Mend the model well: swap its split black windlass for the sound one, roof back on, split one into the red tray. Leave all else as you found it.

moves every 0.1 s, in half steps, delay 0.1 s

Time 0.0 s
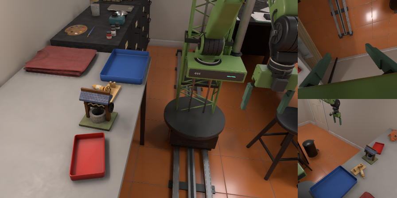C537 R596614391500600500599500488104e599493491

hold
R497500503500494503500
R494500508499482507496
R489500509498474512500
R488498511500468516500
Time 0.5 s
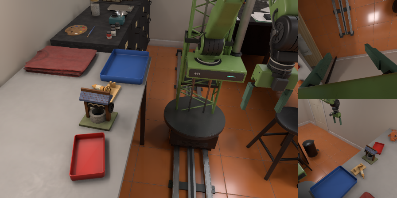C537 R595614392497600499600503496100e600493492

R488498514501466517500
R488500514500466516496
R487500512501466514500
R487500512503466515500
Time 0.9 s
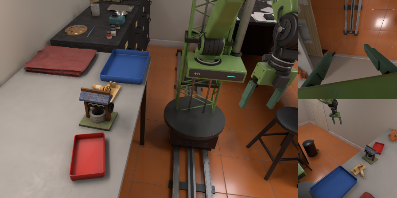C537 R592614395486599497597515521096e602491495

R487498512503466515500
R488498514503466515496
R488498514505466515500
R488498511505466515500
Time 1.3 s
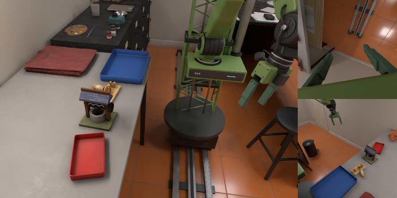C537 R589614397476597495586524545092e603490497

R488498511505466515500
R488500514505466515496
R490500512505466515500
R488498511508466515500
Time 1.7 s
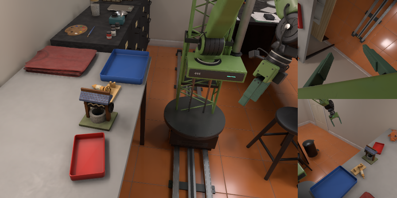C537 R587613399468594492571530564088e605488500

R488498511508466515500
R488498511508466515496
R490496512508466515500
R490498512508468515500
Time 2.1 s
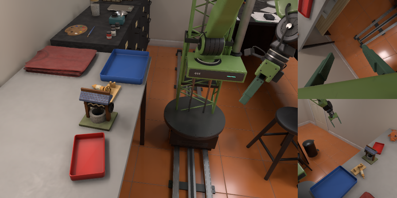C537 R584613402460591487545532583084e606487503

R490498512508468515500
R490500512508466515496
R490498512510466513500
R490498512511468515500
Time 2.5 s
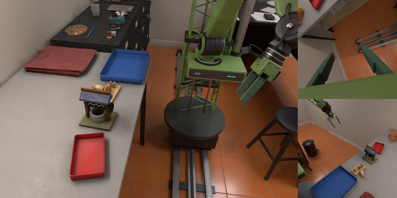C537 R582613405454587482520530593080e606485506

R491498511511468515500
R491498511511468515496
R490496512511468515500
R490498512511468515500
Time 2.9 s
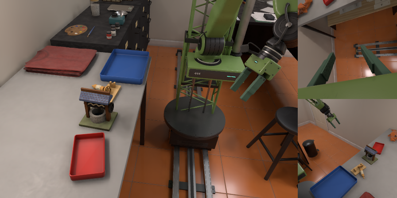C537 R580612407449583477494523597076e607484509

R491500511511468515500
R491498511513468516495
R492498512513468516500
R492498512511468515500
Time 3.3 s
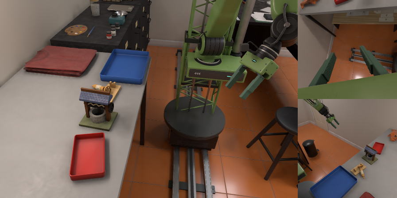C537 R578612410446580472468512594071e607483511

R492498512511470515500
R494498508511476512500
R496500505506484508500
hold
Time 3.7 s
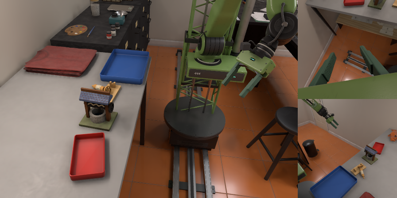C537 R576611412445577467450501586071e606482514

hold
R500500500
hold
B502500497
B506500488
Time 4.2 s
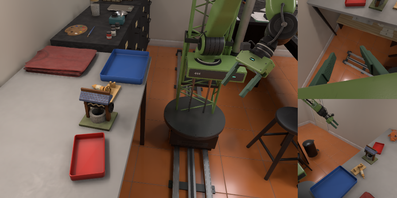C537 R576611412445576467448500586071e606481515

B512500476
B518500464
B525501453
B530502444
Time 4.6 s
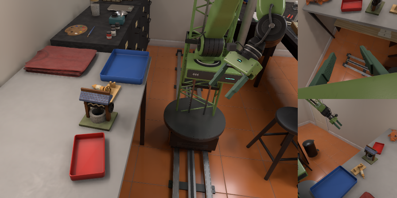C537 R564611410443576470454500589071e601481510

B534504436
B537506429
B540507424
B541510422
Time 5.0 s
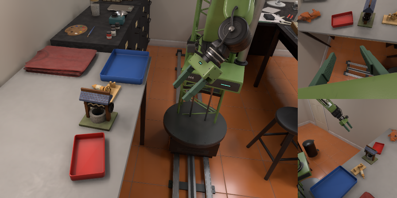C537 R525612406438576483474500596071e584481498

B541514421
B540515422
B537516425
B533518430
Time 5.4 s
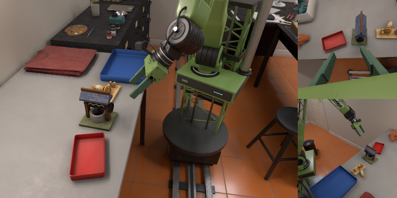C537 R485612410436577498497500600071e564481486

B528517436
B524516444
B519514454
B514511465
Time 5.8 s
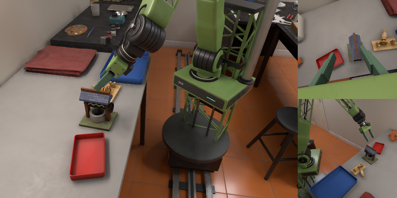C537 R461612419436577508513500599071e549481480

B509508476
B504504488
hold
hold
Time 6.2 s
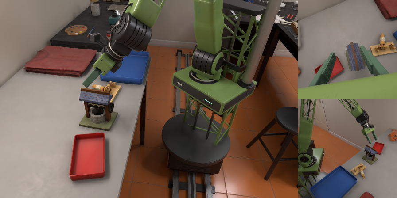C537 R451612424437577513521500598071e544481478

hold
hold
hold
E510500
E534501
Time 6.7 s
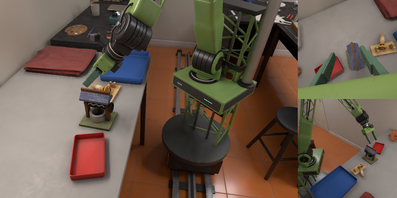C537 R451612424437576513521500598071e544481478

E567502
E600503
E627504
E642505
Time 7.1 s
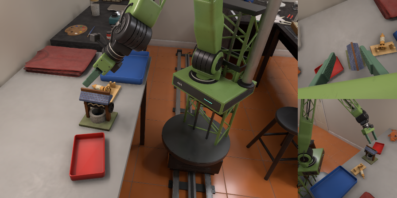C537 R451612424437576513521500598071e544481478

E644505
E633504
E610503
E577502
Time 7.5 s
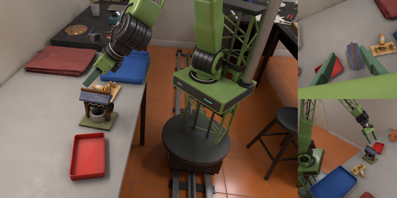C537 R451612424437576513521500598071e544481478

hold
hold
hold
hold
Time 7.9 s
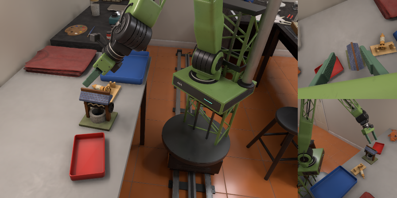C537 R451612424437576513521500598071e544481478

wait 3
R500516507500500500485
R496532514500500500460
R493550520500500500461
R494558525
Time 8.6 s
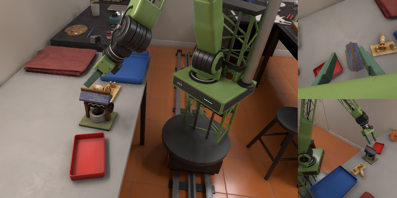C537 R451615425437576513521500598058e542482477

R497556518
R501548509
R501536502
R500524500
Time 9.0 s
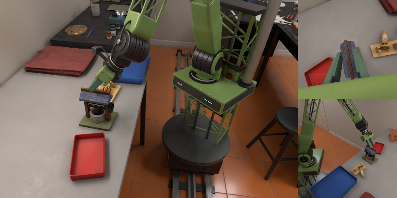C537 R450626429437576513521500598030e536486473

R500512500
hold
hold
R500500500500500500470
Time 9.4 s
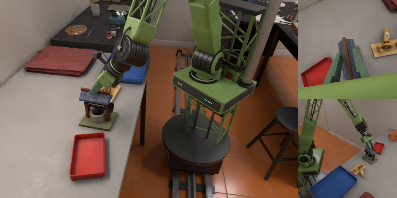C537 R450630429437576513521500598030e534487471

hold
hold
hold
hold
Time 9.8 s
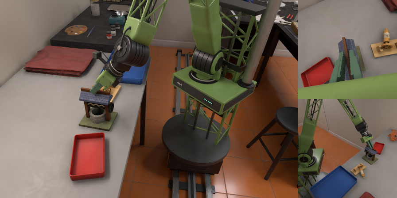C537 R450630429437576513521500598008e534487471

hold
hold
hold
R500484500
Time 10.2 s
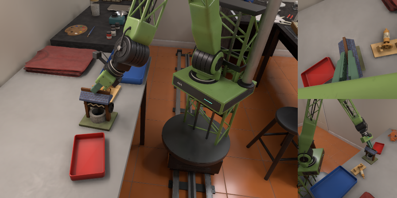C537 R450630429437576513521500598006e534487471

R500468500
R497458502
R487458505
R460466514502502499500
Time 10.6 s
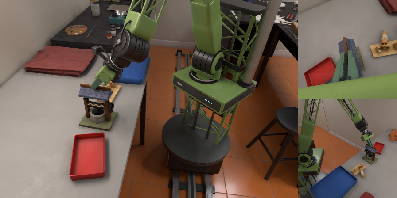C537 R450624429437576513521500598006e537485474

R432480526
R410498532501502497500
R406504534
R405512535
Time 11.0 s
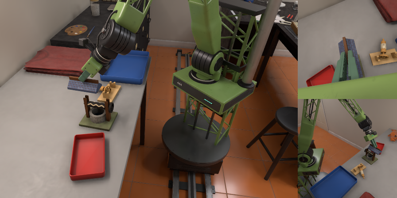C537 R437620434438577515522499597006e532485478

R405518535
R408530533501498502500
R416546531503498501500
R427564526
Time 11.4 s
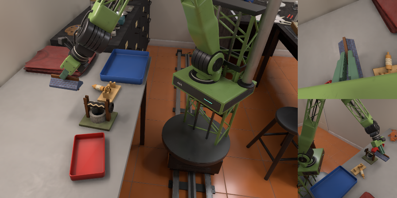C537 R419623440439578515522499597006e519490479

R443578522
R461584513499498503500
R478580506
R492562502
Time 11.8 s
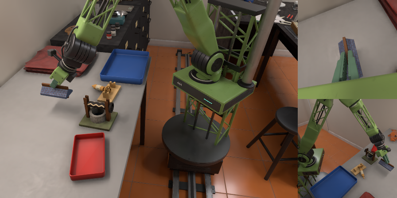C537 R404639446438577515521498598006e503499475

R498540501
R503518501
hold
hold
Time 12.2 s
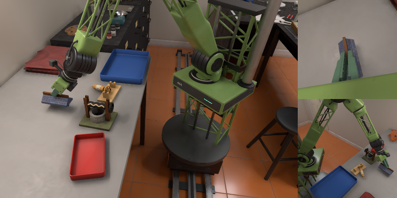C537 R403648446438577514521499598006e497504472

hold
R499514498499500498500
R498526497
R497528499
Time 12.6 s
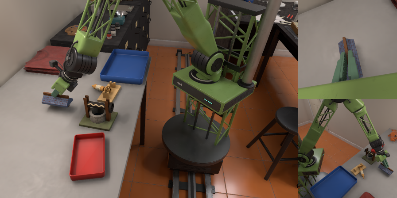C537 R403650446438577514521499598006e497505472

R500520500
hold
hold
hold
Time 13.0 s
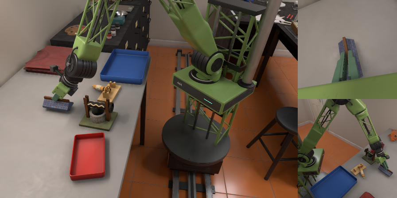C537 R403654446438577514521499598006e494507470

hold
R500502500500502500523
hold
R500502500500500500500
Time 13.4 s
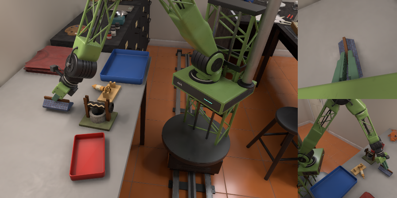C537 R403654446438577514521499598007e494508470

hold
hold
hold
R500490500
R500472500
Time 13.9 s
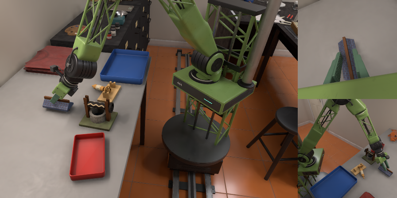C537 R403655446438577514521499598030e494508470

R511454496
R532444488
R558442480500502500509
R580448474
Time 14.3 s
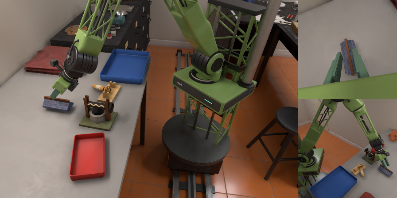C537 R406646445438577514521499598030e500502472

R592458467500500500515
R596462467
R598466466500500500510
R598468466
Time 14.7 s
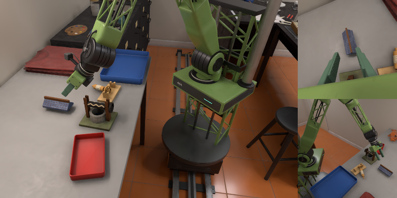C537 R422637439438577514522499598046e516494472

R595474465500500500507
R590480468
R573488474
R548502483500500500500
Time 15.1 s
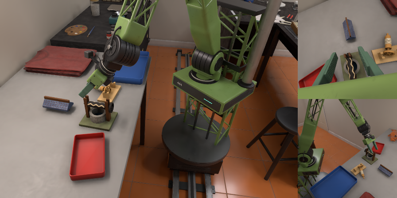C537 R445630431437577514522500598060e531488471

R524508490
R511506496
hold
hold
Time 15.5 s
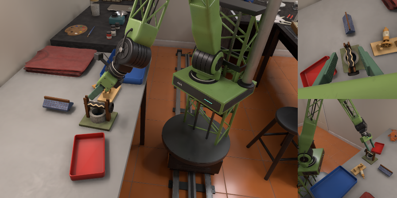C537 R452631429437576514522500598060e535487470

hold
R492514502500498500489
R485530502500498500484
R485546502
R491552501
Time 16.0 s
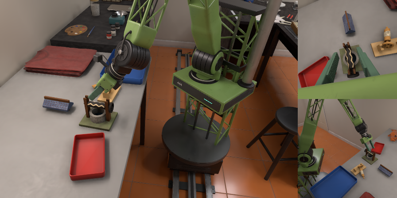C537 R450634429437577514521500598046e532489468

R496552500
R497546499
R500534500
R501524502
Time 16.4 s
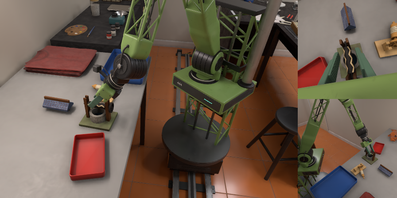C537 R449644429437576514521500598044e526494461

R501512502
R500504500
hold
R500500500500500500460
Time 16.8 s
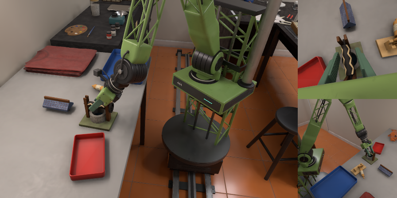C537 R449648429437576514521500598044e524496459

R500500500500500500460
R500500500500500500460
R500500500500500500466
hold
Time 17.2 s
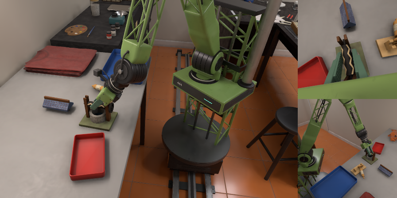C537 R449648429437576514521500598027e524496459

hold
hold
hold
R500484500
R500468500
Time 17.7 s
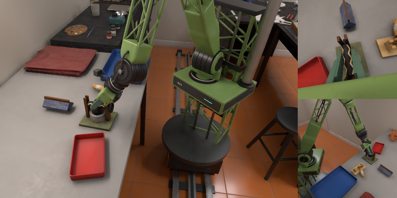C537 R449648429437576514521500598022e524496459

R501454502
R500454500
R500450500
R501452497500498500500
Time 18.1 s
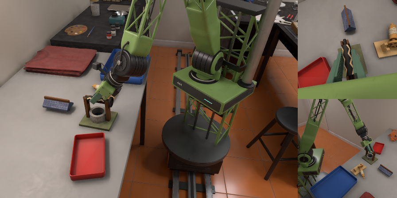C537 R449641429437577514521500598022e528492465

R501462486501488497500
R500472472500476496500
R498486462500468493500
R498496457500464493500
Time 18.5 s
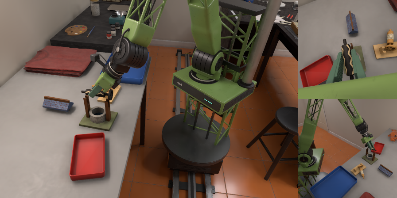C537 R449631426437578508512499599022e533487470

R500504456500464493500
R501506458499464494500
R501506458499462494500
R501508458501462495500
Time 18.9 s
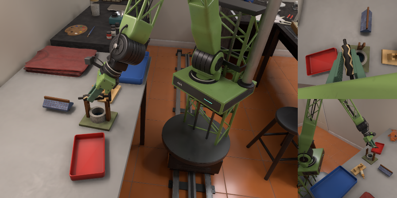C537 R449631418441580495489498599022e533487472

R503508457501462495500
R504508456500462496500
R503508457500462496500
R503510457501462495500
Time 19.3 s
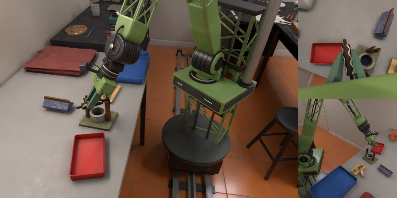C537 R450633408448583478459499591022e531488472

R502510460501462495500
R504510459501462497500
R504508459499462498500
R503510457499462498500
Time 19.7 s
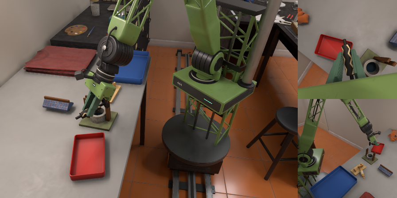C537 R450635400458585468438499578022e527490470

R504510459499462498500
R504512459497464499500
R503514461497464499500
R503514461497462499500
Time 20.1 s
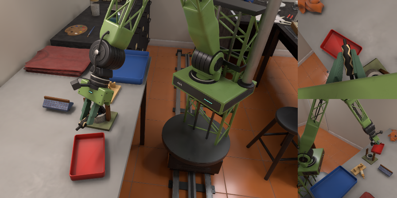C537 R451638390470585456417500556022e522493467

R505518460497462499500
R506520462497462499500
R506522462497462499500
R504528463496464500500
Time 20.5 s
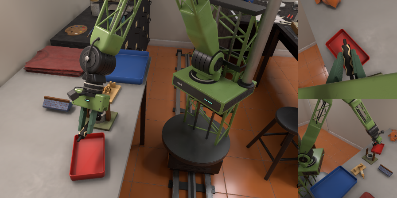C537 R452641382484584448405501530022e515498463

R505536465496466500500
R505544469497468502500
R501542478497478502500
R501534490498490501500
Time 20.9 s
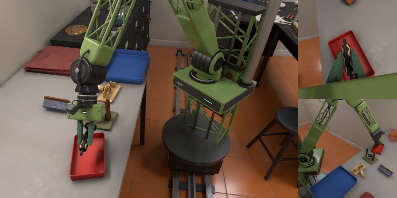C537 R453649374497583444400500505022e507505457

R501520497500496500500
hold
hold
hold
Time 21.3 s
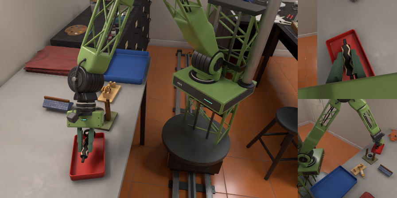C537 R453654373500583443400500500022e504508455

R496512498500502500500
R494526497500504500500
R494536497
R497536499
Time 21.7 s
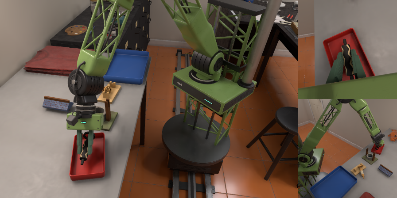C537 R453657372499583444400500502022e503510453

R500530500
R500520500
R501510502
hold
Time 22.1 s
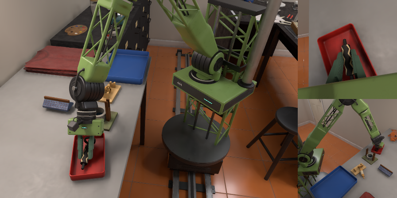C537 R452663372499582443400500502022e500514451

R500500500
hold
R500500500500500500518
hold
hold
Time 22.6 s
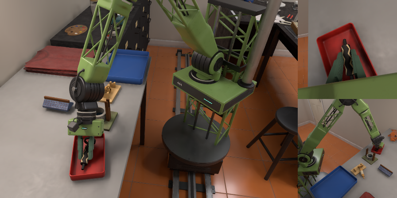C537 R452663372499583444400500502024e499514450

hold
R500498500
R500482500
R500464500
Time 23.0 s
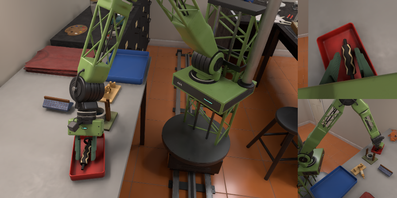C537 R452663373499583444400500502040e500514451

R500444500
R499432503497502499500
R499416510499506498500
R496406521501512497500
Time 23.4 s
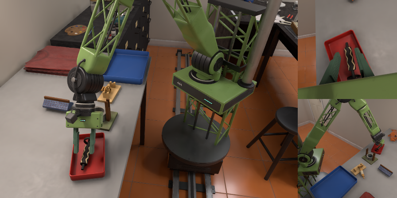C537 R452652373499582443400500502040e504508455

R496410537500522496500
R494426550498530497500
R493446555498534497500
R492464558500536496503
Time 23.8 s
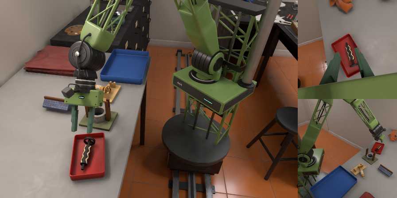C537 R451636379494582443401502514040e515497467

R490478562499538494500
R492486562500538496505
R493494564500536496500
R492498562501536497500
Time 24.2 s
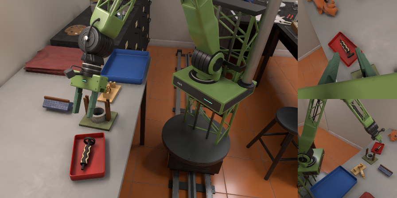C537 R449628393480582446410506543046e521490476

R491502563501538497500
R493504564502538496500
R494504566504538495500
R494504566504536495504
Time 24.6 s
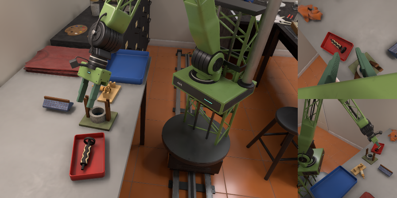C537 R448628407468583453425509566046e526486481

R494506566502536496500
R494506566502538496503
R497506567502538496500
R494506566503538498500
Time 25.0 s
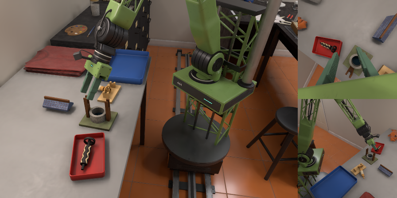C537 R447629421460585465447510584051e529484486

R493506567503538498500
R495504568502536499500
R495504568503536501500
R497504567503538501504
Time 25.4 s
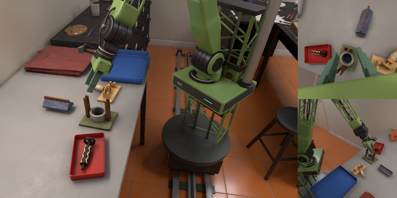C537 R445629435454586478472509595051e531482489

R497506567503538498500
R497504567503538498500
R497506567505538497500
R499508566504538495503
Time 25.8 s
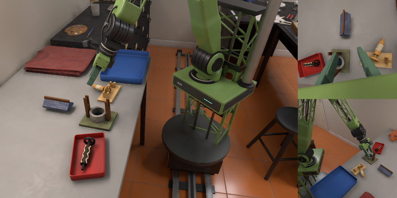C537 R445630448450586491496508600055e532481492

R499510566504538495500
R500512563504536495500
R500516563504536495500
R501520562504538495500
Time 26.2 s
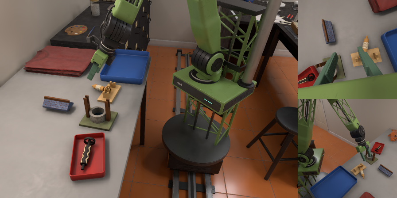C537 R444632463453588508526505596058e530482493

R501530562505538497500
R500540560505536497503
R500556551503530498500
R502564538503524498500
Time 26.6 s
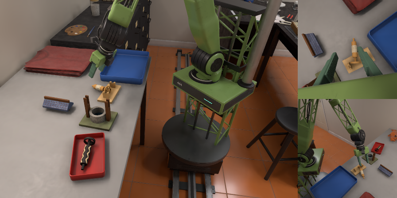C537 R444638476460589523552502586058e523484493

R501558522501514497500
R501540509499506498500
R502520503500502500500
hold
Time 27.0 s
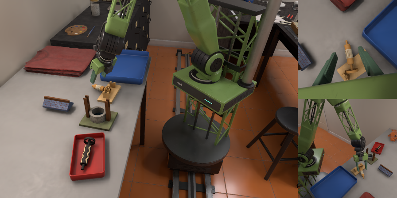C537 R445649482464589528561500579061e513490489

hold
hold
R496512500500500500493
R495524503500500500483
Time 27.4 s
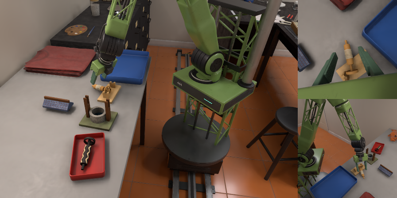C537 R445651482464589528562500579061e512490489

R491538505
R493544504
R495542503
R498534501
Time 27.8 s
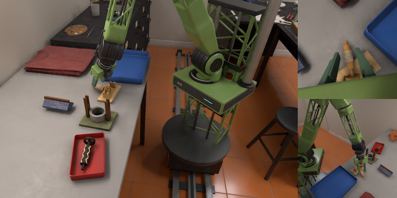C537 R443658483464589528562500579044e505495486

R498524501
R500520500
hold
hold
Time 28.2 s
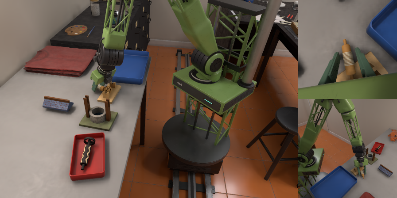C537 R443664483464589528562500579044e500499483

hold
R500500500500500500460
R500500500500500500460
R500500500500500500460
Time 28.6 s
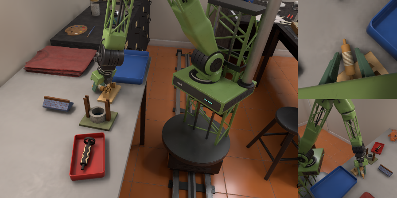C537 R443664483464589528562500579038e500499483

R500500500500500500468
hold
hold
hold
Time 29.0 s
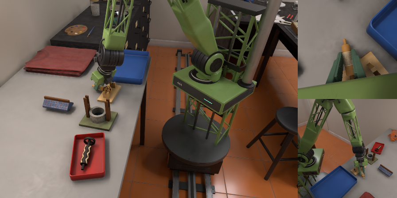C537 R443664483464589528562500579022e500499483

hold
R500486500
R500470500
R500458500
R499456498
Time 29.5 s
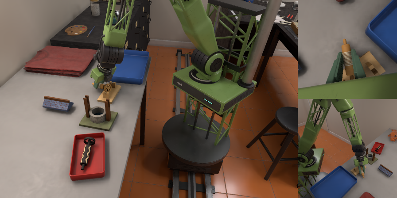C537 R443661483464589528562500579022e502497485

R501452486500496500500
R504450467502492503500
R506448443505484504500
R508448423506478506500
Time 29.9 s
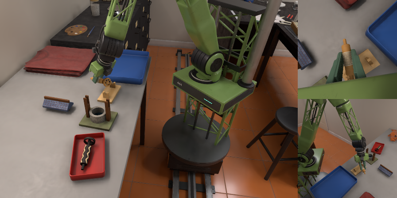C537 R444650478462588527558500581022e511491487

R510450411505476509500
R510454406504476511500
R510458406504476511500
R509460404504476511500
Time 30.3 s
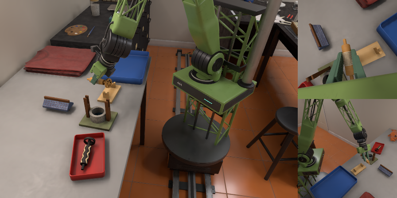C537 R446639459452584523543500590022e523487482

R510462402504478511500
R511468403504478511500
R510478411502480511500
R507492422501482509500
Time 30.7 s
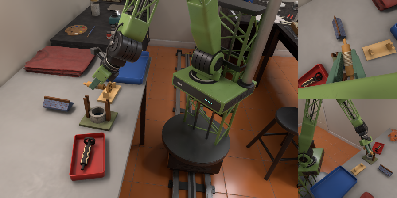C537 R448632439441579517528499596022e531486475

R506508448501488506500
R503516473500494504500
R499512491
hold
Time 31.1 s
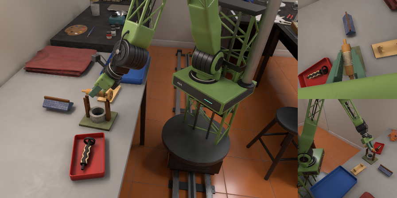C537 R449633429437576513521500598022e532488469

R501502502
hold
R500502500
R500510500
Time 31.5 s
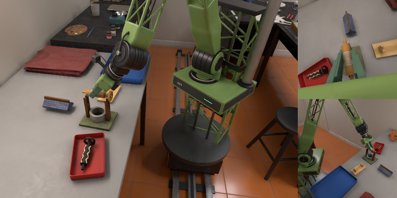C537 R449634429437577513521500598022e532489468

R500520500499500498500
R500524500
R500524500
R500526500
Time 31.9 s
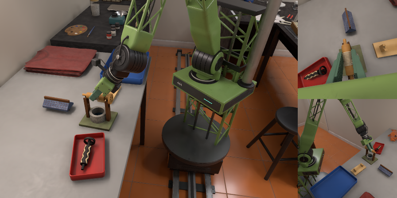C537 R449637429438577513521500598022e530490467

R498530501
R500534500
R500534500
R500528500
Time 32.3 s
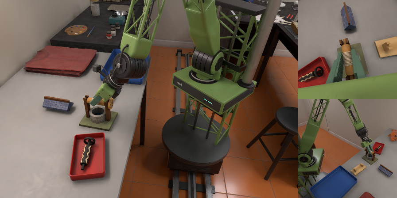C537 R449644429438577513521500598022e526493463

R500520500
R500510500
hold
hold
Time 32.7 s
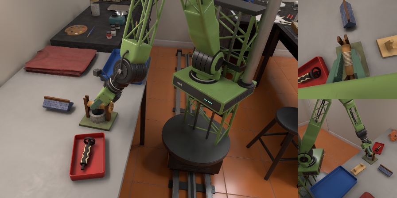C537 R449648429437577513521500598022e523496460

R500500500502500499518
hold
R500500500500500500500
hold
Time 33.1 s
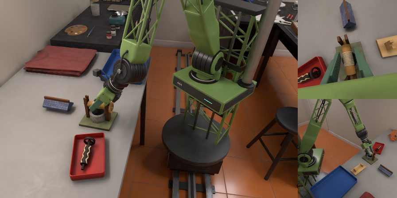C537 R449648429438577513521500598040e523496460

R501498502
R500482500
R500462500
R498442501
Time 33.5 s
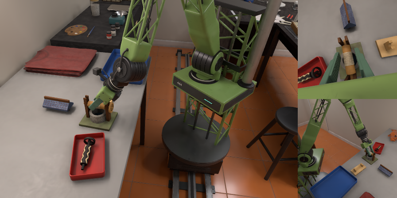C537 R449646429438577513521500598040e524495461

R489434504
R456442516501500497500
R427462529500502496507
R407492536500502496500
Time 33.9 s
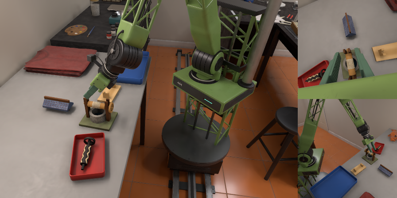C537 R443633432439578513521499598041e529489469

R404516538500502496508
R401534537500500496500
R405538535498500497503
R410538532
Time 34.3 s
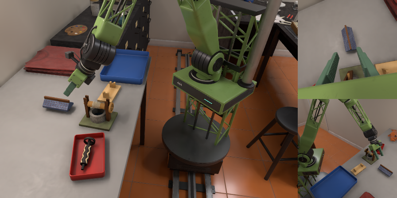C537 R422637439442580514522499598054e517493473

R418538530499498498500
R441526523
R462516515
R483506507
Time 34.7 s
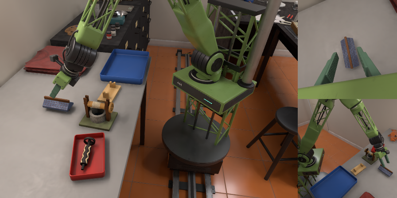C537 R408643445443581513521499598055e503500475

R494504501
hold
hold
R494514501500500500480
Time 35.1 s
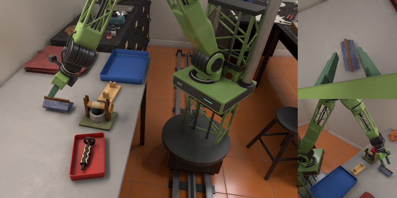C537 R406644446443581513521500598055e501501475

R487528501500500500475
R485540502
R491538501
R496534500
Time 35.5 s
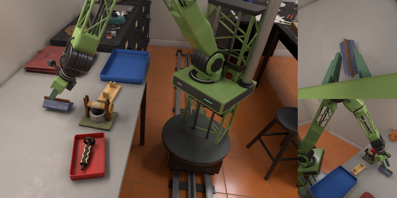C537 R403650446443581513521500598030e497504473

R498524501
R501512502
hold
hold
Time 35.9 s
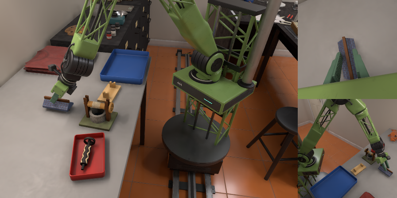C537 R403655446443581513521500598030e494507472

R500500500498500501470
hold
hold
hold
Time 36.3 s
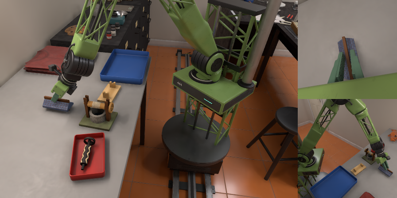C537 R403655446442581512521500598011e494507472

hold
hold
hold
hold
R500482500
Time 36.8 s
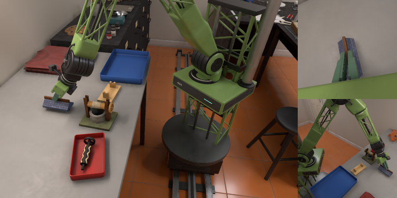C537 R403655446442581512521500598006e494507472

R500462500
R506436499502502499500
R511420496
R524408490
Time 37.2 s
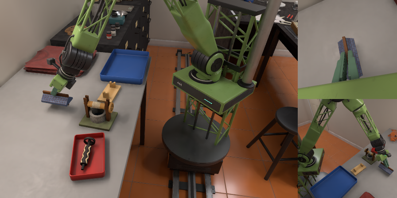C537 R404645446443581513522500598006e498503474

R540408486
R560420479
R575434475499502498500
R588456467
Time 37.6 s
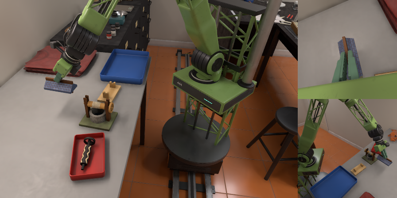C537 R412629443443581513522500598006e513493479

R594470466
R597484464
R597490464
R594498466
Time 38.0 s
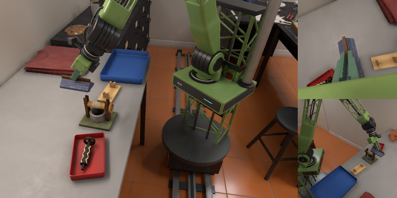C537 R434621435443581513522500597006e528486480

R582502470500500500500
R559508477
R534514487
R513512495
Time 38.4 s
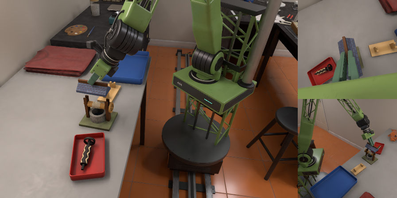C537 R449621430443581513522500597006e537484477

hold
hold
hold
R498512501500498500500
R498524501
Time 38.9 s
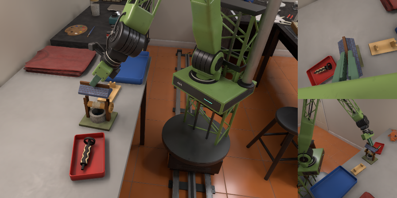C537 R450623429443581513522500597006e538484476

R497530499
R499524498
R500520500
R500518500
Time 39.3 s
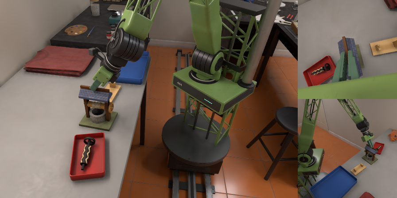C537 R450628429443581513522500598006e535486474

R500512500
hold
hold
hold
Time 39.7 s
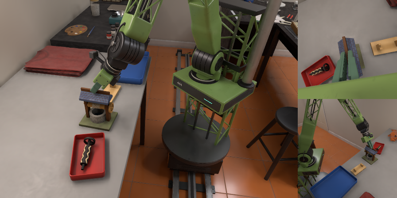C537 R450630429443581512522500598006e534487472

R500500500500500500523
hold
hold
hold
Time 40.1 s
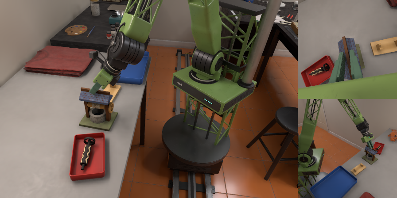C537 R450630429443581512522500598021e534487472

R500498500
R500482500
R501462502500500500507
R508442507
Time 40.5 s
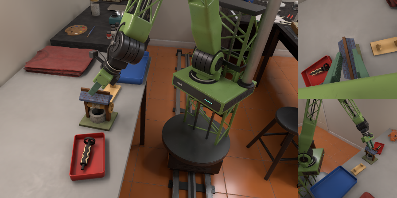C537 R450630429443581513522500598030e534486473

R517432513500500500528
R537432527
R548442539500500500526
R543458535
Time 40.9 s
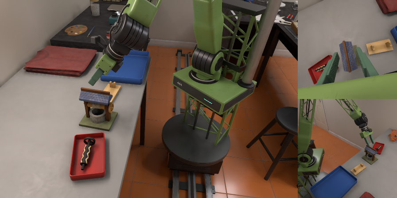C537 R454616432443581513521500598057e544480483

R527474523
R513488511
hold
hold
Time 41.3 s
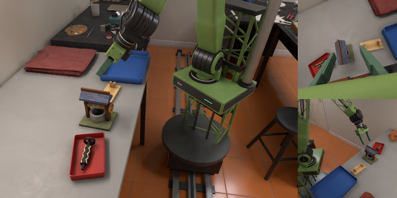C537 R461609438443581512521500598070e552476491

R499502498
hold
hold
hold
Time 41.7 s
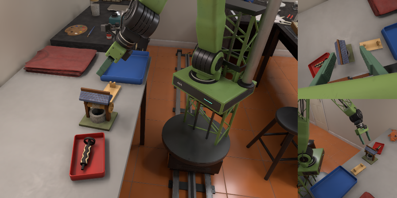C537 R461609438443581512521500598070e552476491

hold
hold
hold
hold
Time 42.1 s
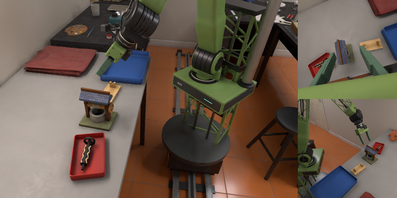C537 R461609438443581512521500598070e552476491

hold
hold
hold
hold
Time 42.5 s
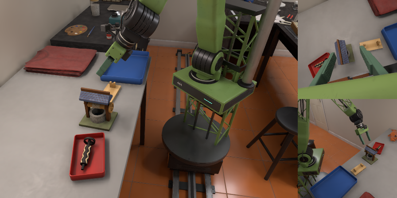C537 R461609438443581512521500598070e552476491

done
